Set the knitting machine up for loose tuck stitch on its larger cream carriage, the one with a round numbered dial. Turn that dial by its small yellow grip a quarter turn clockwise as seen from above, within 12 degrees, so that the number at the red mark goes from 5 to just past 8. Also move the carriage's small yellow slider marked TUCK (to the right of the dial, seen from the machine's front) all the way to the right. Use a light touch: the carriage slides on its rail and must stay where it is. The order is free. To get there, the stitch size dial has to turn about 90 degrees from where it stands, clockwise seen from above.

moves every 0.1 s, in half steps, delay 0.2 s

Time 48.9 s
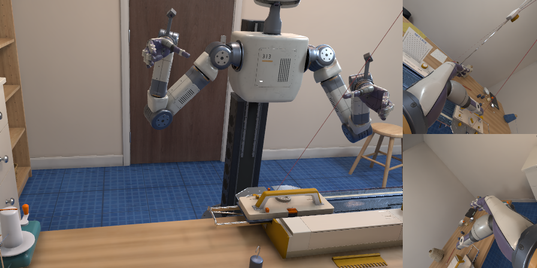C520 R476540527557518420419495441096t515488623i521606624m504606625r487607622l472604602e460613603 L625564515427512432431497573096t515512623i521394624m504394625r487393622l472396602e670619615

hold
Rm500498500
Ri498500500m500481499r500489501l500498501
Ri496500500m500456485r500458494l502476507
Ri495500500m502445462r502437467l506446496
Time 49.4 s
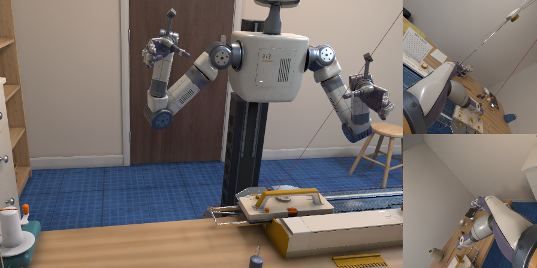C520 R476540527557518420419495441096t515488623i520606624m504594625r487599622l472602603e460613603 L625564515427512432431497573096t515512623i521394624m504394625r487393622l472396602e670619615

Rm502459456r503449447l507439468
Ri498500500m502482469r502477457l505461455
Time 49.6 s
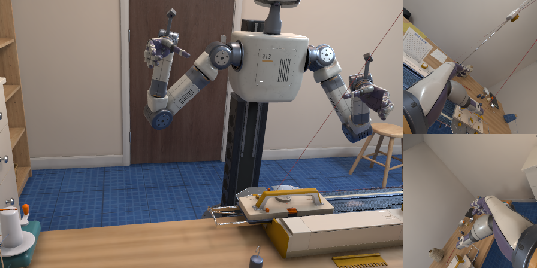C520 R476540527557518420419495441080t515488623i517606624m504561609r488562613l474577609e460613603 L625564515427512432431497573096t515512623i521394624m504394625r487393622l472396602e670619615

Rl501489465
Rm500499494r500500496l500500486
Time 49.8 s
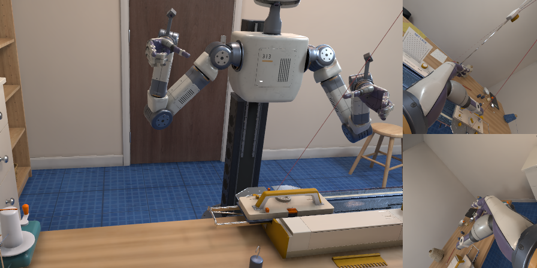C520 R476540527557518420419495441071t515488623i516605624m506544580r490539572l479537570e460613603 L625564515427512432431497573096t515512623i521394624m504394625r487393622l472396602e670619615

Rm500500495r500500498l501500497
R501500498r500500498l501500498
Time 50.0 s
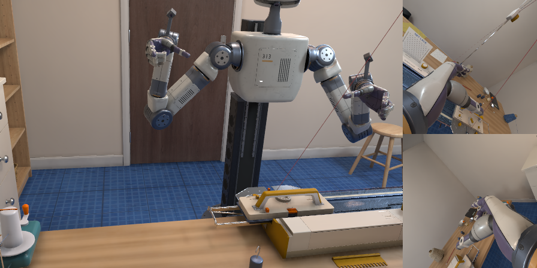C520 R476540527557518420419495441071t515488623i516605624m506543578r490539571l478538563e460613603 L625564515427512432431497573096t515512623i521394624m504394625r487393622l472396602e670619615

R504502495500498503500r500500498
R511502488500494506500r500500498e501498493
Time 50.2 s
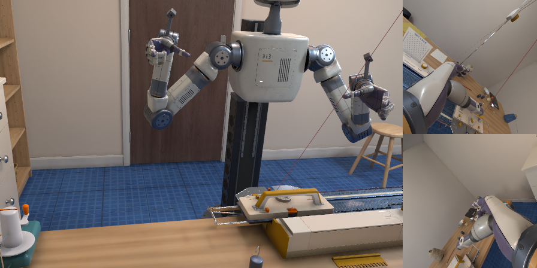C520 R476540527557519420419495441072t515488623i515605624m506543574r490539569l479538563e460613603 L625564515427512432431497573096t515512623i521394624m504394625r487393622l472396602e670619615

R519504482502490510500r500500498l500500498e502498486
R527506473501486514500e502496480
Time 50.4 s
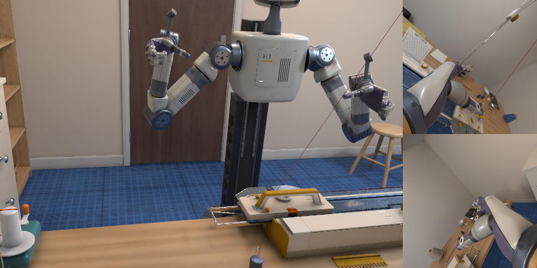C520 R478541526559520422421493439072t515488623i515605624m506543574r490539568l479538561e460613603 L625564515427512432431497573096t515512623i521394624m504394625r487393622l472396602e670619615

R535510467503484518500e501496477
R542512462501480523500r500501499l500501499e501494472
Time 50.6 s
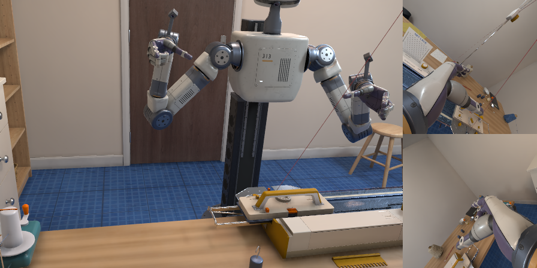C520 R480541524561523424424490436072t515488623i515605624m506543574r490539567l479538560e460612601 L625564515428512432431497573096t515512623i521394624m504394625r487393622l472396602e670619615

R548512457500476527500e502492467
R558516452500472530500e502490464
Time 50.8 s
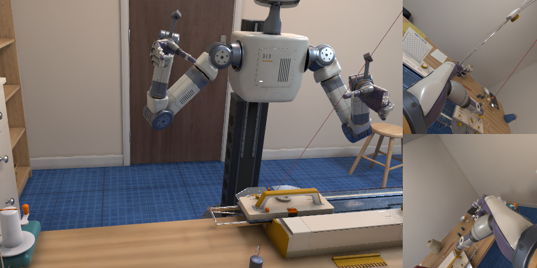C520 R484543520564529429429485431072t515488623i515605624m506543574r490539567l479539560e460612598 L625564515428512432431497573096t515512623i521394624m504394625r487393622l472396602e670619615

R565520448499472534500e505486461
R570524447498470538500e504486459
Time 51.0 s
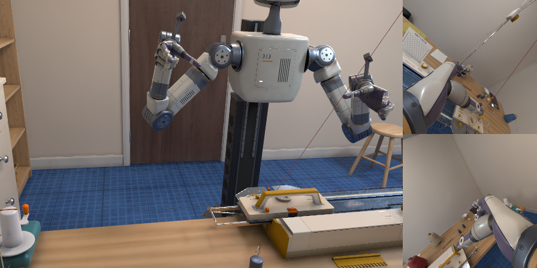C520 R491545515567536436439478424072t515488623i515605624m506543574r490540566l479539559e460610594 L625564515428512432431497573096t515512623i521394624m504394625r487393622l472396602e670619615

R578528448496466541500e504484459
R582532450494466543500e504482459
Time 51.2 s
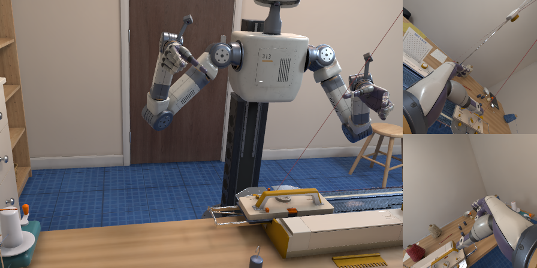C520 R498548510568545443451470418072t515488623i515605624m506543574r490540566l479539559e460609590 L625564515428512432431497573096t515512623i521394624m504394625r487393622l472396602e670619615

R586538451493464547500e504480456
R586544453492464549500e504476456
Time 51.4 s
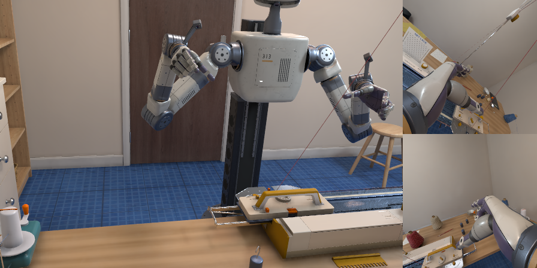C520 R509552503566558452472460413072t515488623i515605624m506543574r490540566l479539559e461607586 L624564515428512432431497573096t515512623i521394624m504394625r487393622l472396602e670619615

R584548456489464549500e504476459
R581552459488464550500e505474461
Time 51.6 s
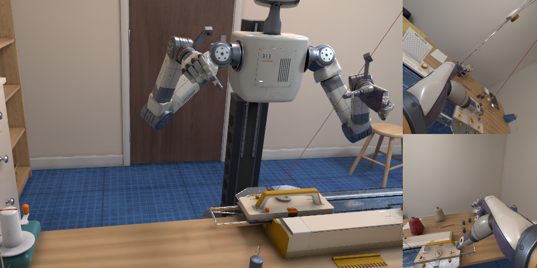C520 R516556500562566458487455411072t515488623i515605624m506543574r490540566l479539559e461604581 L625564515428512432431497573096t515512623i521394624m504394625r487393622l472396602e670619615

R577558461486462552500
R570562466486464552500
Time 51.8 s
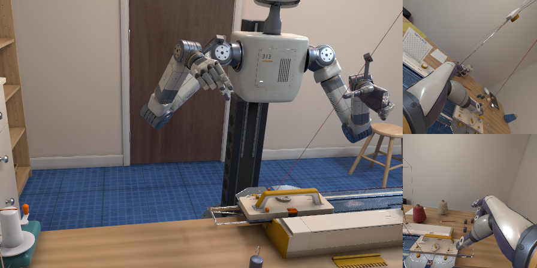C520 R524562495555575463508451413072t515488623i515605624m506543574r490540566l479539559e461601576 L625564515428512432431497573096t515512623i521394624m504394625r487393622l472396602e670619615

R562566469486466549500e502472467
R555568471486466549500e500470470
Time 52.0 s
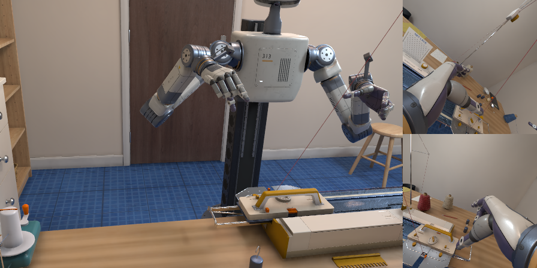C520 R531569492544583466529451418072t515488623i515606624m506543574r490540566l479539559e462598572 L625564515428512432431497573096t515512623i521394624m504394625r487393622l472396602e670619615

R545570473486466546500e500470473
R535570478486470543500e499472477
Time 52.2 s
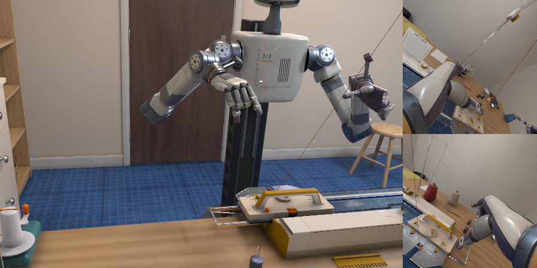C520 R537576489533588466547454425072t515488623i515605624m506543574r490540566l479539559e462595569 L625564515428512432431497573096t515512623i521394624m504394625r487393622l472396602e670619615

R526568480487472542500e499474480
R517564480487474539500e499474483
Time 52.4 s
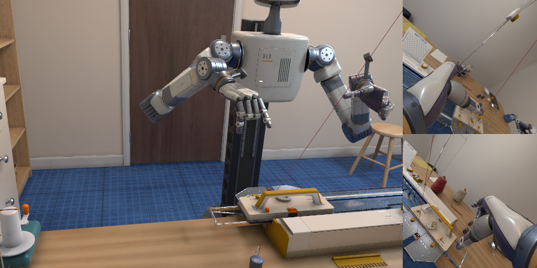C520 R541586486519591464566461436072t515488623i515605624m506543574r490540566l479539559e462592566 L625564515428512432431497573096t515512623i521394624m504394625r487393622l472396602e670619615

R510558482490476536500e498476485
R503556484489478533500e498478487
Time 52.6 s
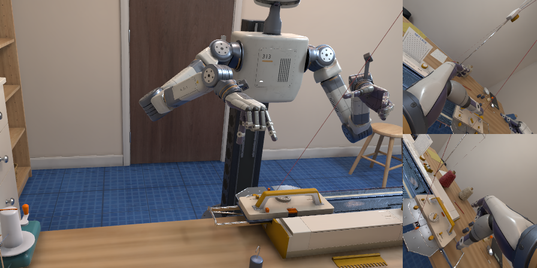C520 R542591484512592462574466442072t515488623i515606624m506543574r490540566l479539559e462589564 L625564515428512432431497573096t515512623i521394624m504394625r487393622l472396602e670619615

R499548486490480529500e498480490
R496540489493484523500e498484493
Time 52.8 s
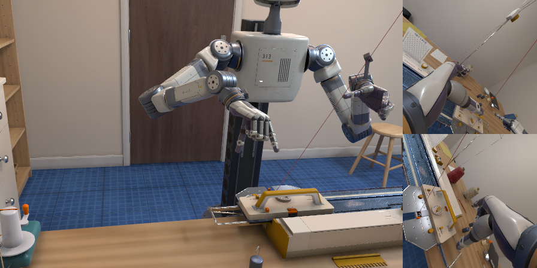C520 R542598482502591459584476451072t515488623i515605624m506543574r490540566l479539559e462587563 L625564515427512432431497573096t515512623i521394624m504394625r487393622l472396602e670619615

R497532492494488519500e498486493
R497526495495490514500e500490494
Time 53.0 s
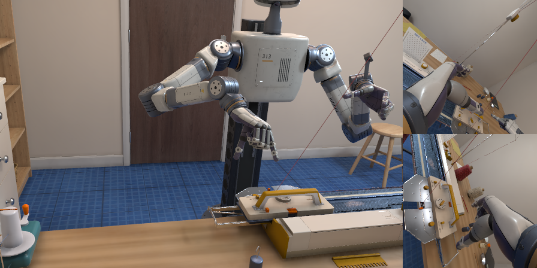C520 R541601481498590457587481455072t515488623i515605624m506543574r490540566l479539559e462585562 L625564515427512432431497573096t515512623i521394624m504394625r487393622l472396602e670619615

R495518496498492511500e500496497
R497508497e500496497
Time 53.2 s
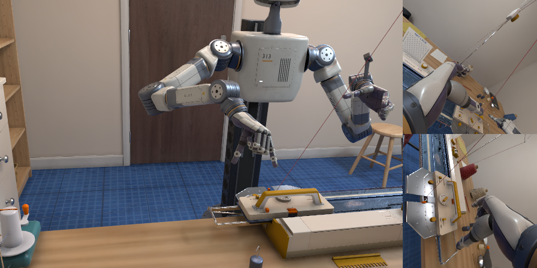C520 R541604480494589455590485459072t515488623i515605624m506543574r490540566l479539559e461584561 L625564515427512432431497573096t515512623i521394624m504394625r487393622l472396602e670619615

hold
hold
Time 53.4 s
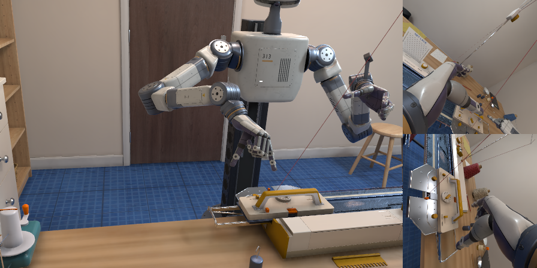C520 R540605480493589455591488461072t515488623i515606624m506543574r490540566l479539559e461584561 L625564515427512432431497573096t515512623i521394624m504394625r487393622l472396602e670619615

hold
R503510500499490504500t500508502i500493502
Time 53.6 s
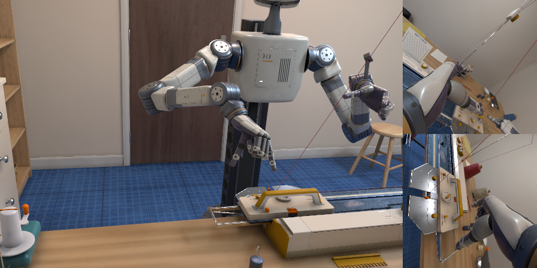C520 R540605479493589455591488461072t515488623i515606624m506543574r490540566l479539559e461583561 L625564515427512432431497573096t515512623i521394624m504394625r487393622l472396602e670619615

R506518500499478507500t500512501i500489501
R504520498498472509500t500511501i500488501
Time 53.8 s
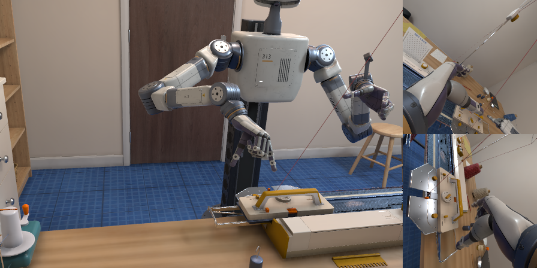C520 R541606479493589454593489465065t515492624i515601625m506543574r490540566l479539559e461583561 L625564515427512432431497573096t515512623i521394624m504394625r487393622l472396602e670619615

R504520498498472509500t500511500i500488500
R504520498498474509500t500511500i500488500
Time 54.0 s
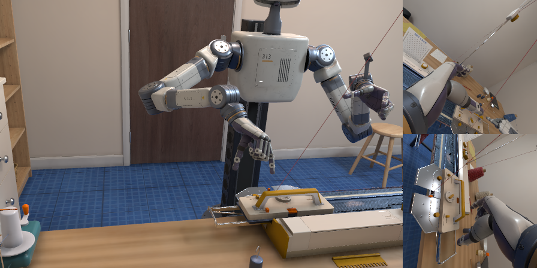C520 R541608479495588453596491473055t515499625i516594625m506543574r490540566l479539559e462583561 L625564515427512432431497573096t515512623i521394624m504394625r487393622l472396602e670619615

R507520498499474507500t500512500i500488500
R504520498499472507500t500511500i500488500
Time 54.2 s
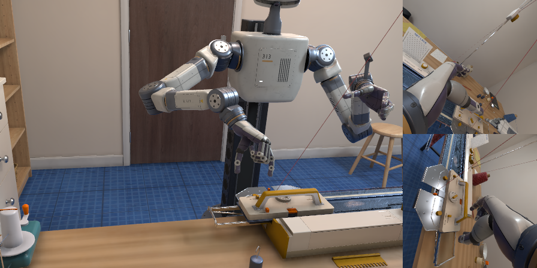C520 R542610479497588452598494482045t515505625i516587626m506543574r490540566l479539559e462583560 L625564515427512432431497573096t515512623i521394624m504394625r487393622l472396602e670619615

R504522498498472509500t500510500i500488500
R504520498498474509500t500509500i500488500
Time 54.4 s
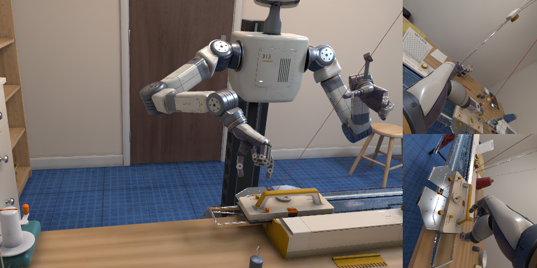C520 R543613479500587451600498495032t515513625i516578626m506543574r490540566l479539559e463584559 L625564515427512432431497573096t515512623i521394624m504394625r487393622l472396602e670619615

R506520500498474509500t500509500i500495500
R504520498499472510500t500509500i500495500
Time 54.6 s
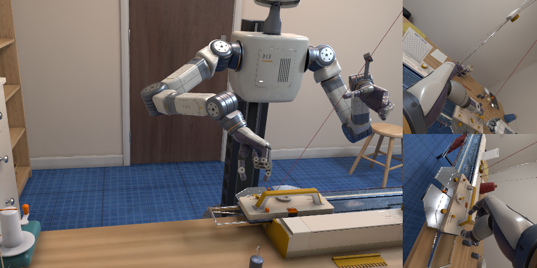C520 R543614479501587451600500502025t515518625i516572626m506543574r490540566l479539559e465584558 L625564515427512432431497573096t515512623i521394624m504394625r487393622l472396602e670619615

R504522498499472510500t500503499i500494499
R505520497499474507500t501515496i502480495m500500498r500500498l500500498
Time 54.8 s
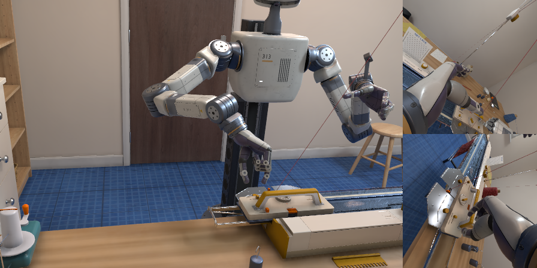C520 R544617479503587451599503512018t515523625i516570626m506543574r490540566l479539559e466584557 L625564515427512432431497573096t515512623i521394624m504394625r487393622l472396602e670619615

R505520497499474507500t500505499i500495499m500501500r500500499l501500500
R504520498498474509500t501517496i502487496m500500498r500500498l500500499
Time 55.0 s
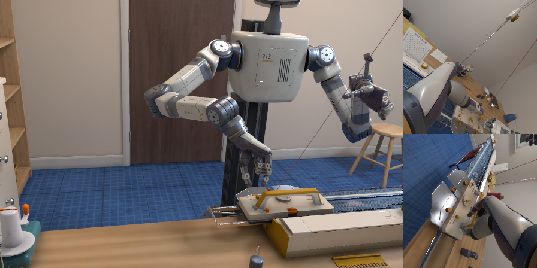C520 R544619478506587451597506522010t515527624i516562624m506543573r490540566l479539559e468585556 L625564515427512432431497573096t515512623i521394624m504394625r487393622l472396602e670619615

R506522500498476509500t499495502i498510503m500500502r500500501l500500501
R503524500500484506500
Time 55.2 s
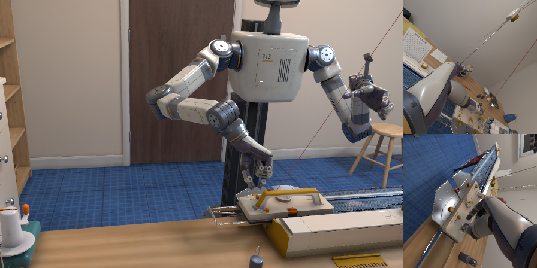C520 R545621478508587451594509531002t516534622i517557623m506544573r490540565l479539558e470585555 L625564515427512432431497573096t515512623i521394624m504394625r487393622l472396602e670619615

R501524498500494503500
R496520499
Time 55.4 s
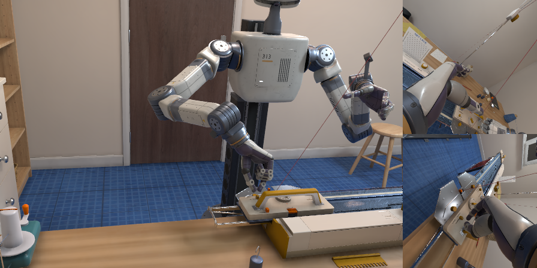C520 R545623478509587451592512538007t515531624i516562625m506543574r490540566l478539559e472586554 L625564515427512432431497573096t515512623i521394624m504394625r487393622l472396602e670619615

R493512499
R489506498
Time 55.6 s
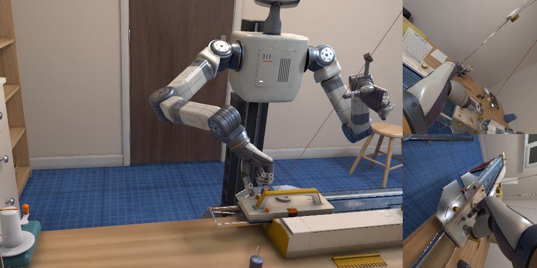C520 R545626478509587451592512538012t515528624i515565626m506544575r490540566l478539559e472587554 L625564515427512432431497573096t515512623i521394624m504394625r487393622l472396602e670619615

R484502497
R480500496
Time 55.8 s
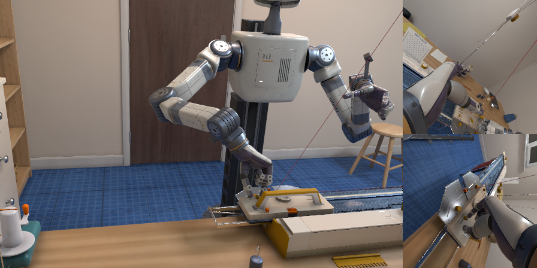C520 R544626478509587451592512538012t515527624i515566626m506544575r490540566l478539559e472587554 L625564515427512432431497573096t515512623i521394624m504394625r487393622l472396602e670619615

R480500496i500499499
R483502495
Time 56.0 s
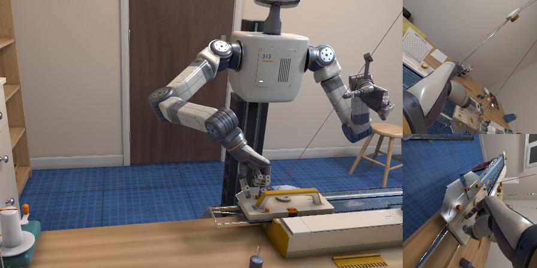C520 R542626477509587451592512538013t515527624i515567626m506544575r490540566l478539559e471587555 L625564515427512432431497573096t515512623i521394624m504394625r487393622l472396602e670619615

R489502498
R494500498
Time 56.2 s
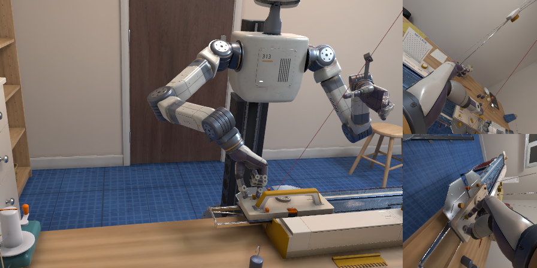C520 R540626477509587451592512538013t515527624i515567625m506544575r490540566l478539559e470586555 L625564515427512432431497573096t515512623i521394624m504394625r487393622l472396602e670619615

hold
R498498499i500498500
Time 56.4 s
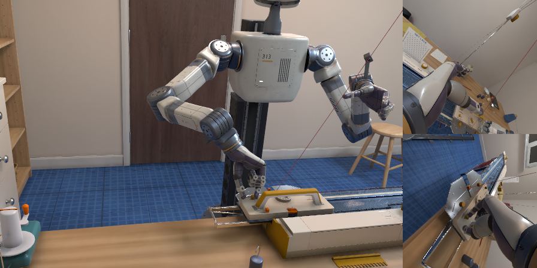C520 R540627477509587451592512538013t515527624i515567625m506544575r490540566l478539559e470586555 L625564515427512432431497573096t515512623i521394624m504394625r487393622l472396602e670619615

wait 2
Ri500497499
hold
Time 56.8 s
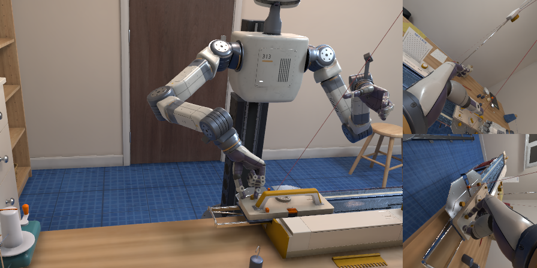C520 R540626477509587451592512538013t515527624i515567626m506544575r490540566l478539559e470586555 L625564515427512432431497573096t515512623i521394624m504394625r487393622l472396602e670619615

hold
hold
R496500499
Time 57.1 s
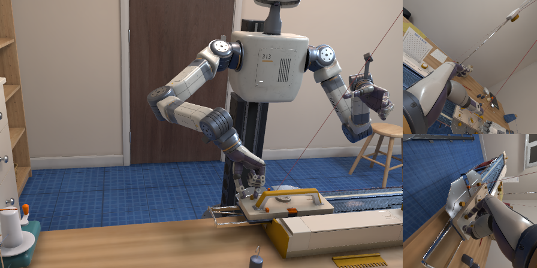C520 R540626477509587451592512538013t515527624i515566625m506544575r490540566l478539559e470586555 L625564515427512432431497573096t515512623i521394624m504394625r487393622l472396602e670619615

R493500499
hold
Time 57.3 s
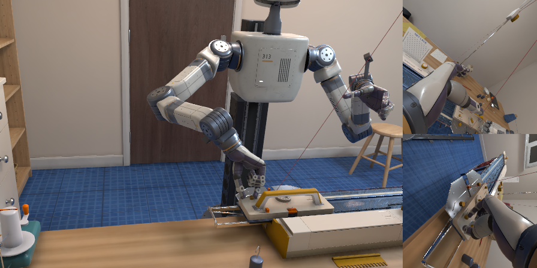C520 R539626477509587451592512538013t515527624i515566625m506544575r490540566l478539559e470586555 L625564515427512432431497573096t515512623i521394624m504394625r487393622l472396602e670619615

Ri501498500
R504492501501496498500i501497500
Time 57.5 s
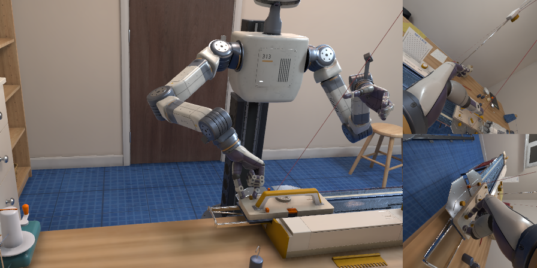C520 R539626476509587451592512538013t515527624i515567625m506544575r490540566l478539559e470586555 L625564515427512432431497573096t515512623i521394624m504394625r487393622l472396602e670619615

R513482503501490498500
R532470507503480497500
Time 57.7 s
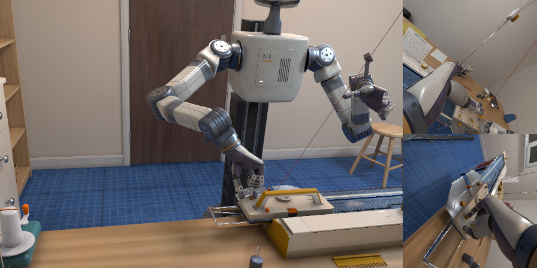C520 R539626477510587451591512539013t515527624i515566625m506544575r490540566l478539559e470586555 L625564515427512432431497573096t515512623i521394624m504394625r487393622l472396602e670619615

R550466510505472497500i499501500
R557470511505468497500
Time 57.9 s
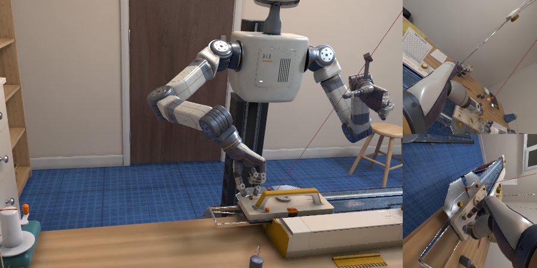C520 R543622478515587454588510547012t515527624i516564625m506543575r490540566l478539559e472586553 L624564515427512432431497573096t515512623i521394624m504394625r487393622l472396602e670619615

R556482509505466497500
R552492508507466495500i500501500
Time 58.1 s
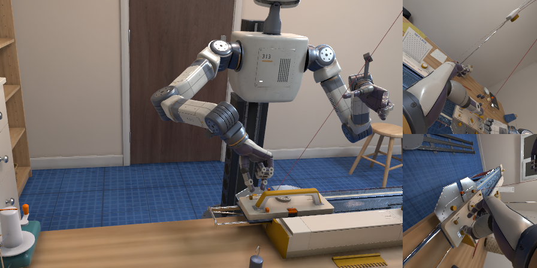C520 R548619479520588456583508555012t515527624i515565625m506543575r490540566l478539559e477585550 L625564515428512432431497573096t515512623i521394624m504394625r487393622l472396602e670619615

R550496507505466494500e552490471
R546502506504466495500
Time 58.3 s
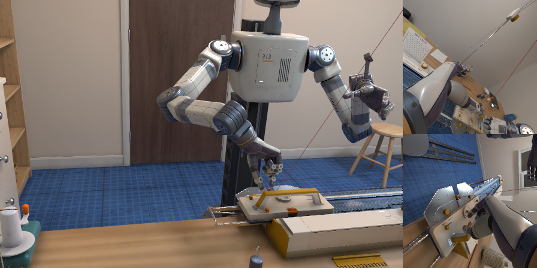C520 R554618480527588461575506565012t515527624i515566625m506543575r490540566l478539559e482584547 L625564515428512432431497573096t515512623i521394624m504394625r487393622l472396602e670619615

R539508505505468497500
R530510502505472497500
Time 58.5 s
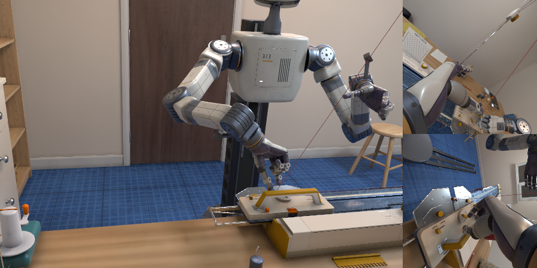C520 R560619481534588468564503576012t515527624i515566625m506544575r490540566l478539559e488583544 L625564515428512432431497573096t515512623i521394624m504394625r487393622l472396602e670619615

R520508502504478498500
R510506501501486498500
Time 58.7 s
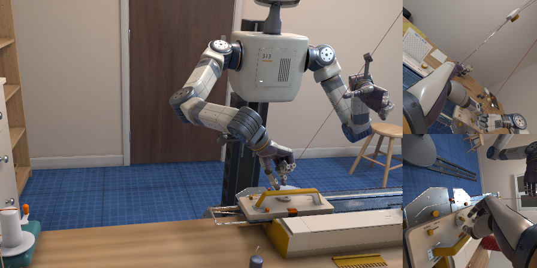C520 R563619481538588472558501581012t515527624i515566625m506544575r490540566l478539559e494583541 L625564515428512432431497573096t515512623i521394624m504394625r487393622l472396602e670619615

hold
hold
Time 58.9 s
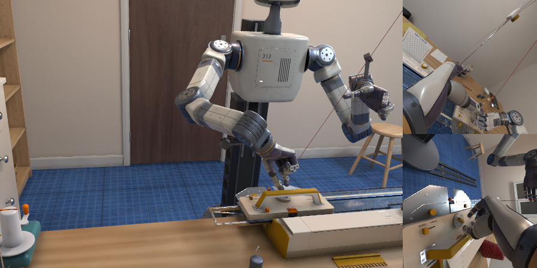C520 R564620481540588475554500584012t515527624i515566625m506544575r490540566l478539559e497582540 L625564515428512432431497573096t515512623i521394624m504394625r487393622l472396602e670619615

R501500498
R501500498
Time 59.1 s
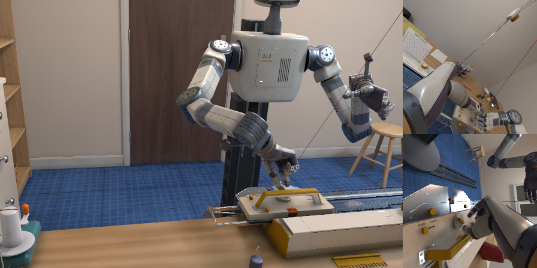C520 R564620481540588475553500585012t515527624i515566625m506544575r490540566l478539559e497582540 L625564515427512432431497573096t515512623i521394624m504394625r487393622l472396602e670619615

hold
hold
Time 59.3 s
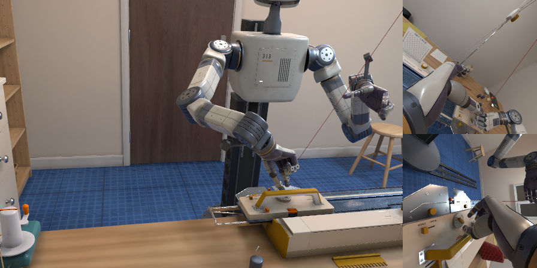C520 R565620481540588475553500585012t515527624i515566625m506544575r490540566l478539559e497582540 L625564515427512432431497573096t515512623i521394624m504394625r487393622l472396602e670619615

hold
R500512500t500504499i500498499m500500499
R500524500502498501500t501508498i501494498m500500497r500500498l501500499
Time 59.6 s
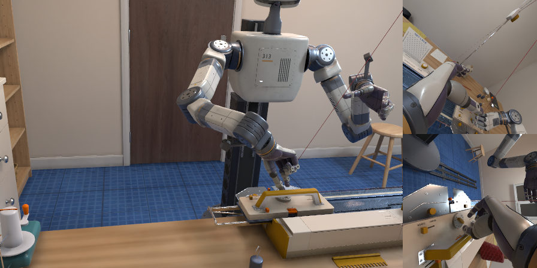C520 R564620481540588475553500585012t515527624i515566625m506544575r490540566l478539559e497582540 L625564515427512432431497573096t515512623i521394624m504394625r487393622l472396602e670619615

R502526501t501501500i499500500m500500499r500501500l501500500
R500520500500500500500t500503500i500498500m500500499r500500499
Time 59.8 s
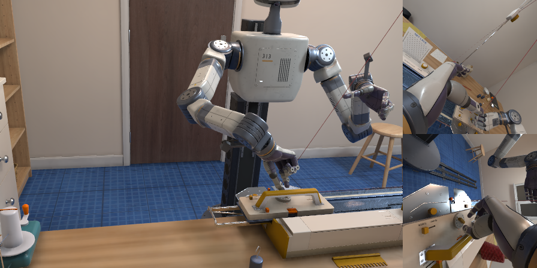C520 R565623481540589476552500585006t515532623i516562624m506544573r490540565l479539559e498583540 L625564515427512432431497573096t515512623i521394624m504394625r487393622l472396602e670619615

R500512500t499500501i499501501m500500502r500500501
Rt500503501i500498501m500500501
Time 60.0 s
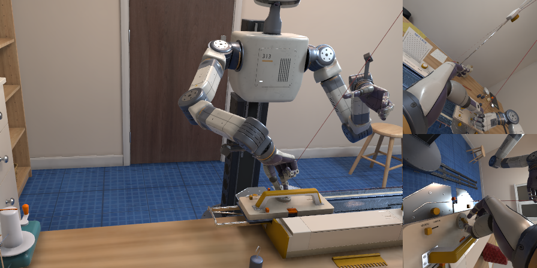C520 R565625481540588476552500585007t515531624i515563625m506544573r490540565l479539559e498583541 L625564515427512432431497573096t515512623i521394624m504394625r487393622l472396602e670619615

R500502500t500503501i500498501
Rt500504500i500496500
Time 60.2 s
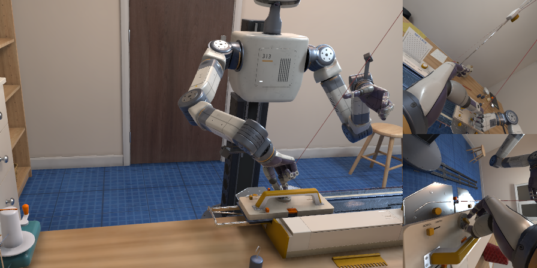C520 R565625481540588475553500585005t515533625i515562625m506544574r490540566l479539559e498584541 L624564515427512432431497573096t515512623i521394624m504394625r487393622l472396602e670619615

Rt500506500i500495500
Rt501506500i501494500
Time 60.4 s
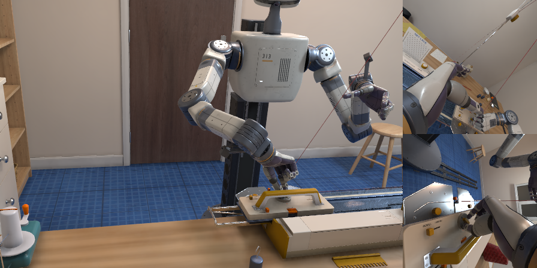C520 R565625481540588475553500585003t515534625i515561626m506544574r490540566l479539559e498584541 L625564515427512432431497573096t515512623i521394624m504394625r487393622l472396602e670619615

R500504500502508501500t501500500i501494500
R502504501503518503500t500500499i501493499
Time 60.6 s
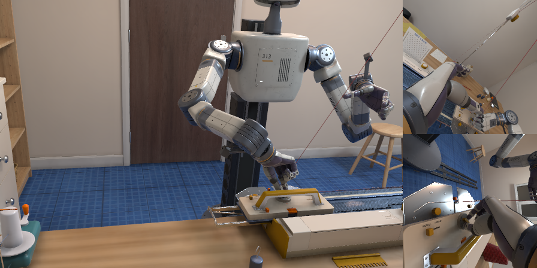C520 R565625481540588475553500585000t515536625i516558626m506544574r490540566l479539559e498584541 L625564515427512432431497573096t515512623i521394624m504394625r487393622l472396602e670619615

R503504503503528503500i501493499
R502504501502534504500t501511498i501494498
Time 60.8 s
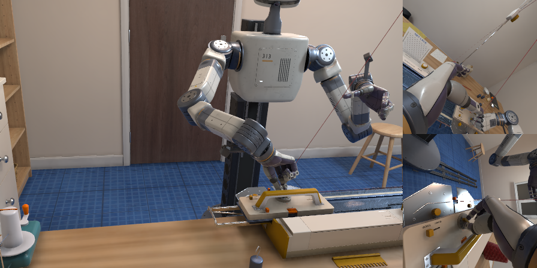C520 R565625481538589474558499582000t515535625i516556626m506544574r490540566l479539559e497585541 L625564515427512432431497573096t515512623i521394624m504394625r487393622l472396602e670619615

R502504501503536505500t502517495i502491496m500500497r500500497l500500498
R501504498505538504500t503521493i503487494
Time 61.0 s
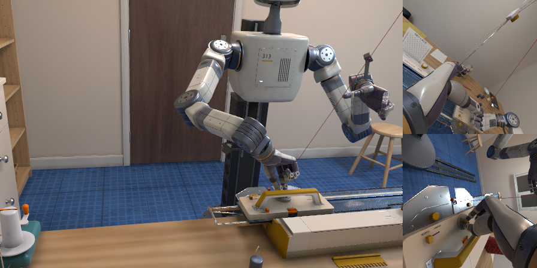C520 R565625482533589470567500574000t514535625i516555626m506544574r490540566l479539559e493586543 L625564516427512432432497573096t515512623i521394624m504394625r487393622l472396602e670619615

R503504500506538502500m500500497r500500497l500500497e470504513
R503504503505538504500t503517494m500500497r500500497
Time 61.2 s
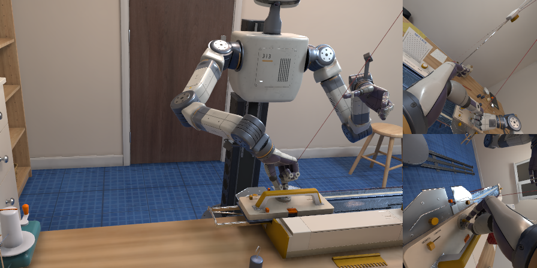C520 R565625481528590468576500565000t514537625i517555626m506544572r490540564l479539558e491587545 L625564515427512432432497573096t515512623i521394624m504394625r487393622l472396602e670619615

R503504503505538504500m500500497r500500497l501501498
R503504503506538502500t504517494m500500497r500500497l501501498
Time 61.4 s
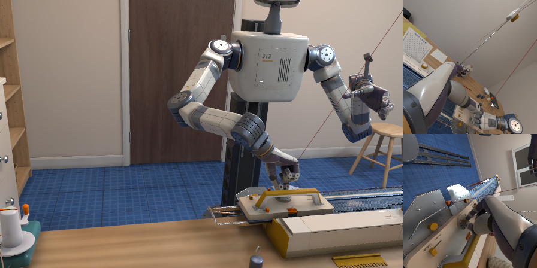C520 R565625481522591466584500554000t513538625i518555625m506544570r490540562l479539556e487587546 L625564515427512432432497573096t515512623i521394624m504394625r487393622l472396602e670619615

R502504501504538501500
R502504501503538503500t505518494m500500497r500501497l500500498
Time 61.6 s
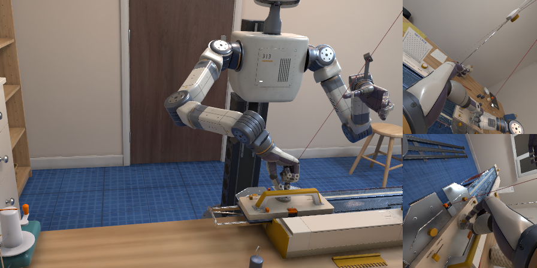C520 R565625481517592465591499541000t513537625i518555625m506544568r490540561l479540555e485588547 L625564515427512432432497573096t515512623i521394624m504394625r487393622l472396602e670619615

R502504501502538501500
R502506501502538501500t506518494m500500497r500501498l500500498
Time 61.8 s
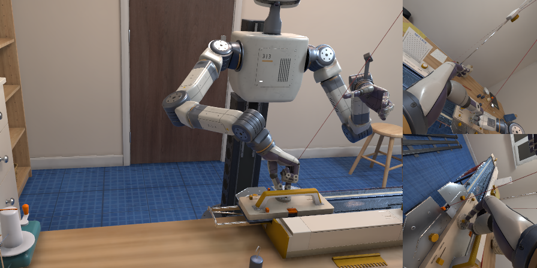C520 R565625481511593464596500529000t513537625i518555625m506544567r490540559l479540554e483588548 L625564515427512432432497573096t515512623i521394624m504394625r487393622l472396602e670619615

R503506503500538500500
R503506503500538500500m500501498r499501498l500501498
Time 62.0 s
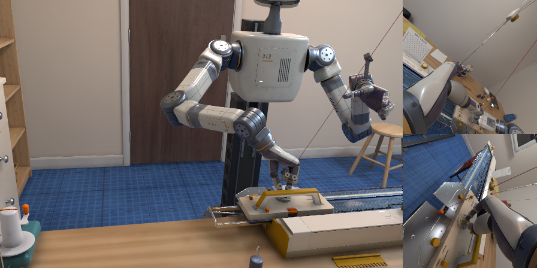C520 R565625481505593463599500512000t513537625i518555625m506544565r490541558l479540552e482588549 L625564515427512432432497573096t515512623i521394624m504394625r487393622l472396602e670619615

R503506503502538501500
R503506503502538501500
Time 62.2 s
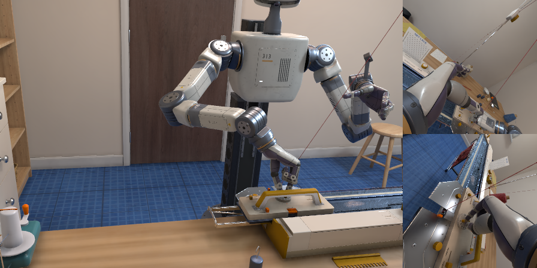C520 R565625481501593462600499502000t513538625i518555625m506544564r490541557l479541552e481589550 L625564515427512432432497573096t515512623i521394624m504394625r487393622l472396602e670619615

R503506503500538500500t507518494r500502499l500501500
R503506503500538500500
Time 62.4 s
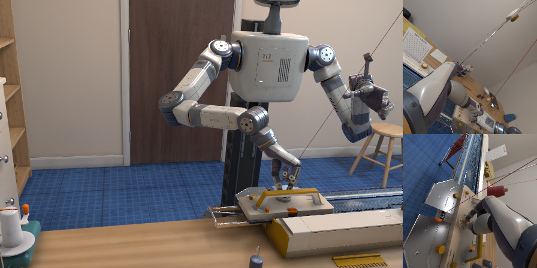C520 R565625481495593463599500484000t513538625i518555625m506545563r490542556l478541551e480589550 L625564515427512432431497573096t515512623i521394624m504394625r487393622l472396602e670619615

R503506503502538501500
R504504501502538501500e513506498
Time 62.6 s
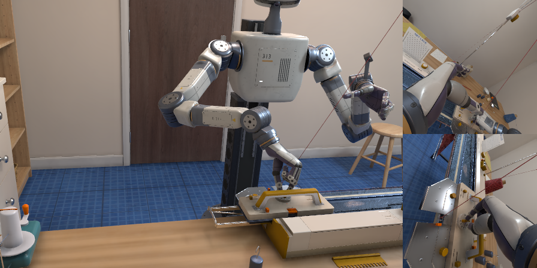C520 R565625481491593463597499474000t514538625i518555625m506545563r490543556l478542551e481590551 L625564515427512432431497573096t515512623i521394624m504394625r487393622l472396602e670619615

R504504501500538500500
R504504501500538500500
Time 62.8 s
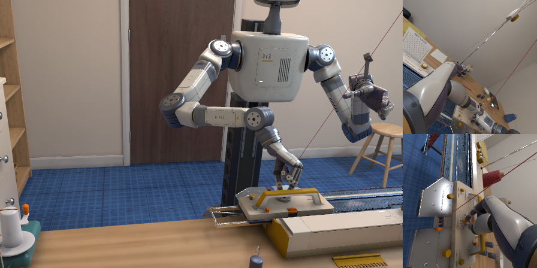C520 R565625481485593466591499458000t514538625i518555625m506545563r490543556l478542551e482591551 L625564515427512432431497573096t515512623i521394624m504394625r487393622l472396602e670619615

R504504501501538498500
R504504501503538500500
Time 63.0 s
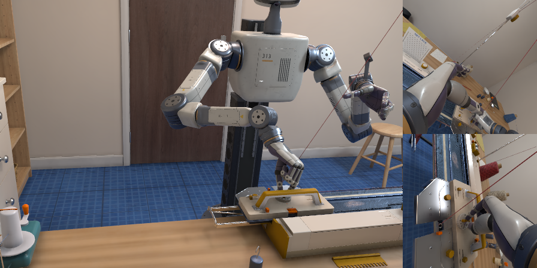C520 R565625481481593467586499449000t514538625i518555625m506545563r490543556l478542551e484592550 L624564515427512432431497573096t515512623i521394624m504394625r487393622l472396602e670619615

R504504501502532501500t507518494i500487495
R504504501502522501500
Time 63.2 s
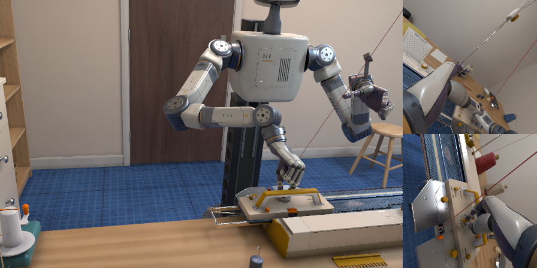C520 R565625481478593470579499438000t514538625i518555625m506545563r490543556l478542551e486594550 L624564515427512432431497573096t515512623i521394624m504394625r487393622l472396602e670619615

R503504503500512500500
hold
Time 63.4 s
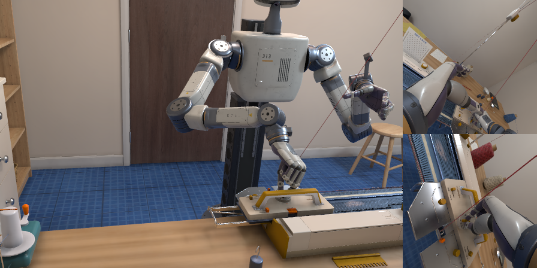C520 R565625481475593473573500432000t514538625i516555625m506545563r490543556l478542551e488595550 L625564515427512432431497573096t515512623i521394624m504394625r487393622l472396602e670619615

hold
hold
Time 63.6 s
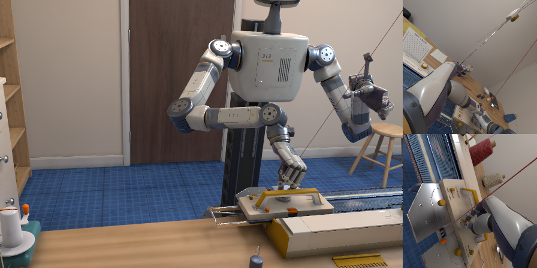C520 R565625481475593473571499430000t514538625i516556626m506545563r490543556l478542551e489595550 L624564515427512432431497573096t515512623i521394624m504394625r487393622l472396602e670619615

Rt506513496i502490497
R503502500t502504499i500497499
R503500500t500499500i500501500
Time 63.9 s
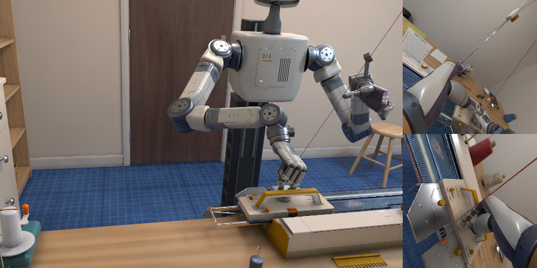C520 R565625481474593473571499430000t514538625i516556626m506545563r490543556l478542551e489595550 L624564515427512432431497573096t515512623i521394624m504394625r487393622l472396602e670619615

R502498501t500497500i499503500
R500492503t500495500i499505500
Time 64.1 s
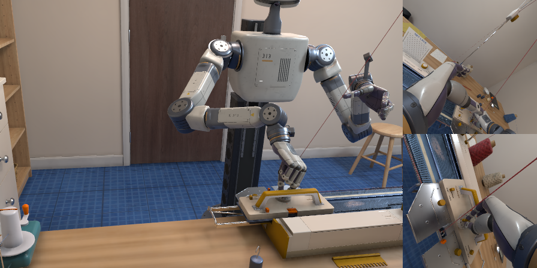C520 R565625481474593473571499430000t514537625i516556626m506545563r490543556l478542551e489595550 L624564515427512432431497573096t515512623i521394624m504394625r487393622l472396602e670619615

R497484503t501499500i500501500m500500502r500499502l500499501
R492468503t501493500i500507500r500498504l501498503
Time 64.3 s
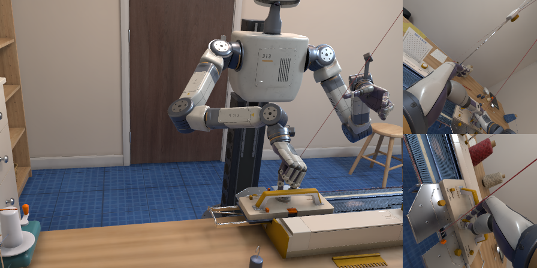C520 R566625481474593473572499430001t514535625i516558626m506545563r490543556l478542551e489595550 L625564515427512432431497573096t515512623i521394624m504394625r487393622l472396602e670619615

R481452507498498499500t501485499i500515499m500499507r500499503l500499502
R465436512495498496500m500500505r500498506l501499505
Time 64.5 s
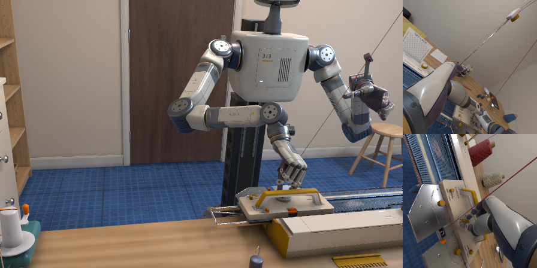C520 R565622482474593473572499430005t514533625i516561626m506545565r490542557l478541552e488594549 L625564515427512432431497573096t515512623i521394624m504394625r487393622l472396602e670619615

R450424517494496495500t500491499i499509500m500501504r500499505
R436422518492494491500m500500505r500500504l500499502
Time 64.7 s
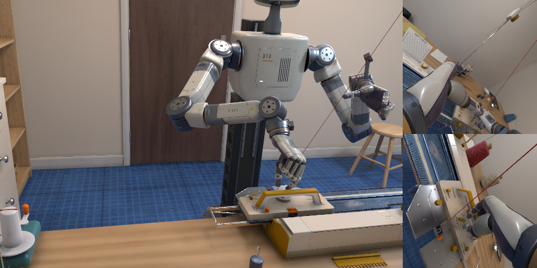C520 R563617482475593472572498431016t515525625i516569625m506544568r490542559l478541553e484591550 L625564515427512432432497573096t515512623i521394624m504394625r487393622l472396602e670619615

R429428520489494488500r500500502l500500502
R421436521488492487500r500500502e408464547
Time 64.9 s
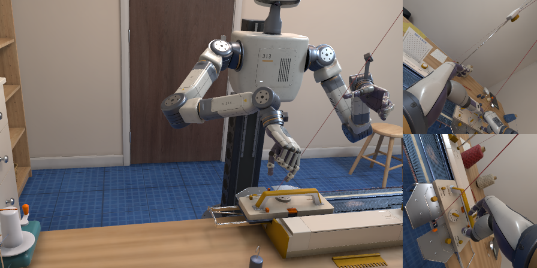C520 R557608484478592469573494432025t515520624i515574625m506545570r490540563l479540557e477588552 L625564515427512432432497573096t515512623i521394624m504394625r487393622l472396602e670619615

R418444521488492487500e404458557
R427456519489492488500r500500502l500500501
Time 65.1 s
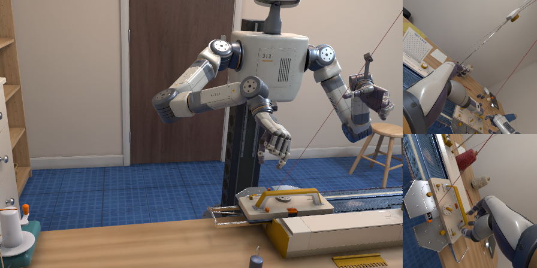C520 R550601486483592464574488434025t515519624i515575626m506544574r490541564l478540557e467585557 L625564515427512432432497573096t515512623i521394624m504394625r487393622l472396602e670619615

R441468515491494489500
R466484508
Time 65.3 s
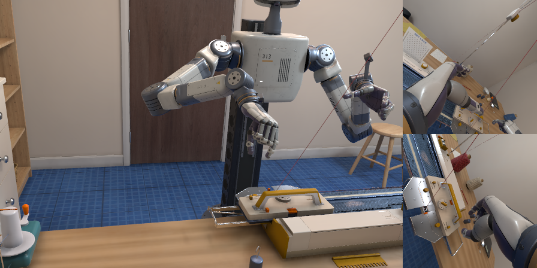C520 R539594489490590458576480438025t515519624i515575626m506544574r490541565l478540558e458581563 L624564515427512432432497573096t515512623i521394624m504394625r487393622l472396602e670619615

Rl501499501
hold
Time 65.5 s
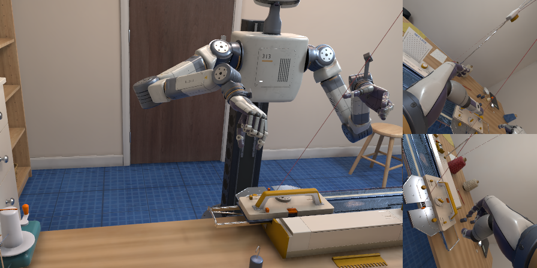C520 R535592490493590456576476439025t515519624i515575626m506544574r490540566l478540559e453578567 L624564516427512432432497573096t515512623i521394624m504394625r487393622l472396602e670619615

hold
R500500500
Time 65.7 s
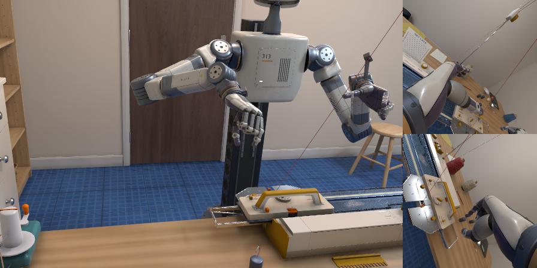C520 R535592490493590456576476439025t515519624i515575626m506544574r490540566l479539559e453578567 L625564515427512432431497573096t515512623i521394624m504394625r487393622l472396602e670619615

hold
hold
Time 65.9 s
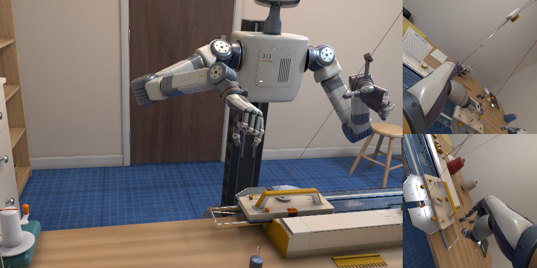C520 R535592490493590457576477439025t515519624i515575626m506544574r490540566l479539560e454578567 L625564515427512432431497573096t515512623i521394624m504394625r487393622l472396602e670619615

hold
hold
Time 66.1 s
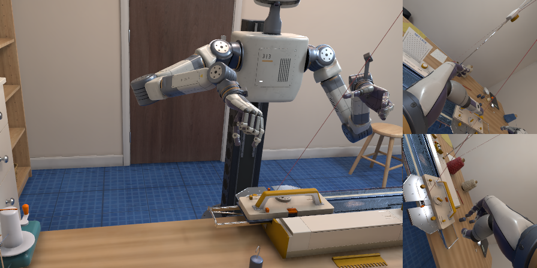C520 R535592490493590457576477439025t515519624i515575626m506544574r490540566l479539560e454578567 L624564515427512432431497573096t515512623i521394624m504394625r487393622l472396602e670619615

hold
hold
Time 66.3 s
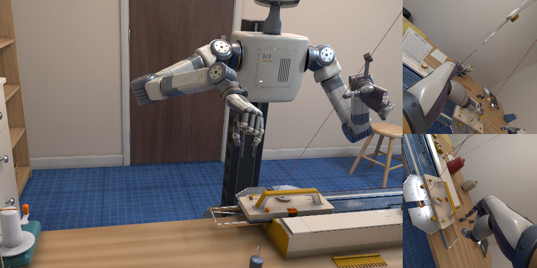C520 R535592490493590457576477439025t515519624i515575626m506544574r490540566l479539560e454578567 L625564515427512432431497573096t515512623i521394624m504394625r487393622l472396602e670619615

hold
hold
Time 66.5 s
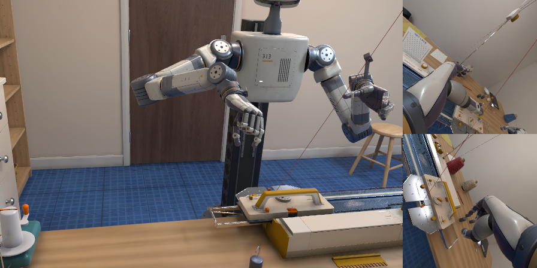C520 R535592490493590457576477439025t515519624i515575626m506544574r490540566l479539560e454578567 L625564515427512432431497573096t515512623i521394624m504394625r487393622l472396602e670619615

hold
hold
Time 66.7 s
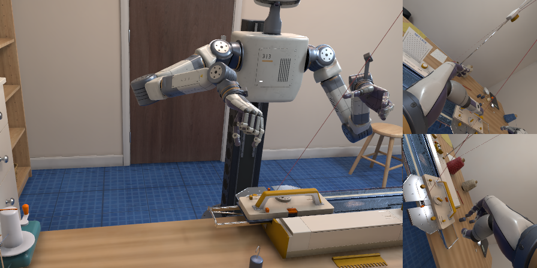C520 R535592490493590457576477439025t515519624i515575626m506544574r490540566l479539560e454578567 L625564515427512432431497573096t515512623i521394624m504394625r487393622l472396602e670619615

done
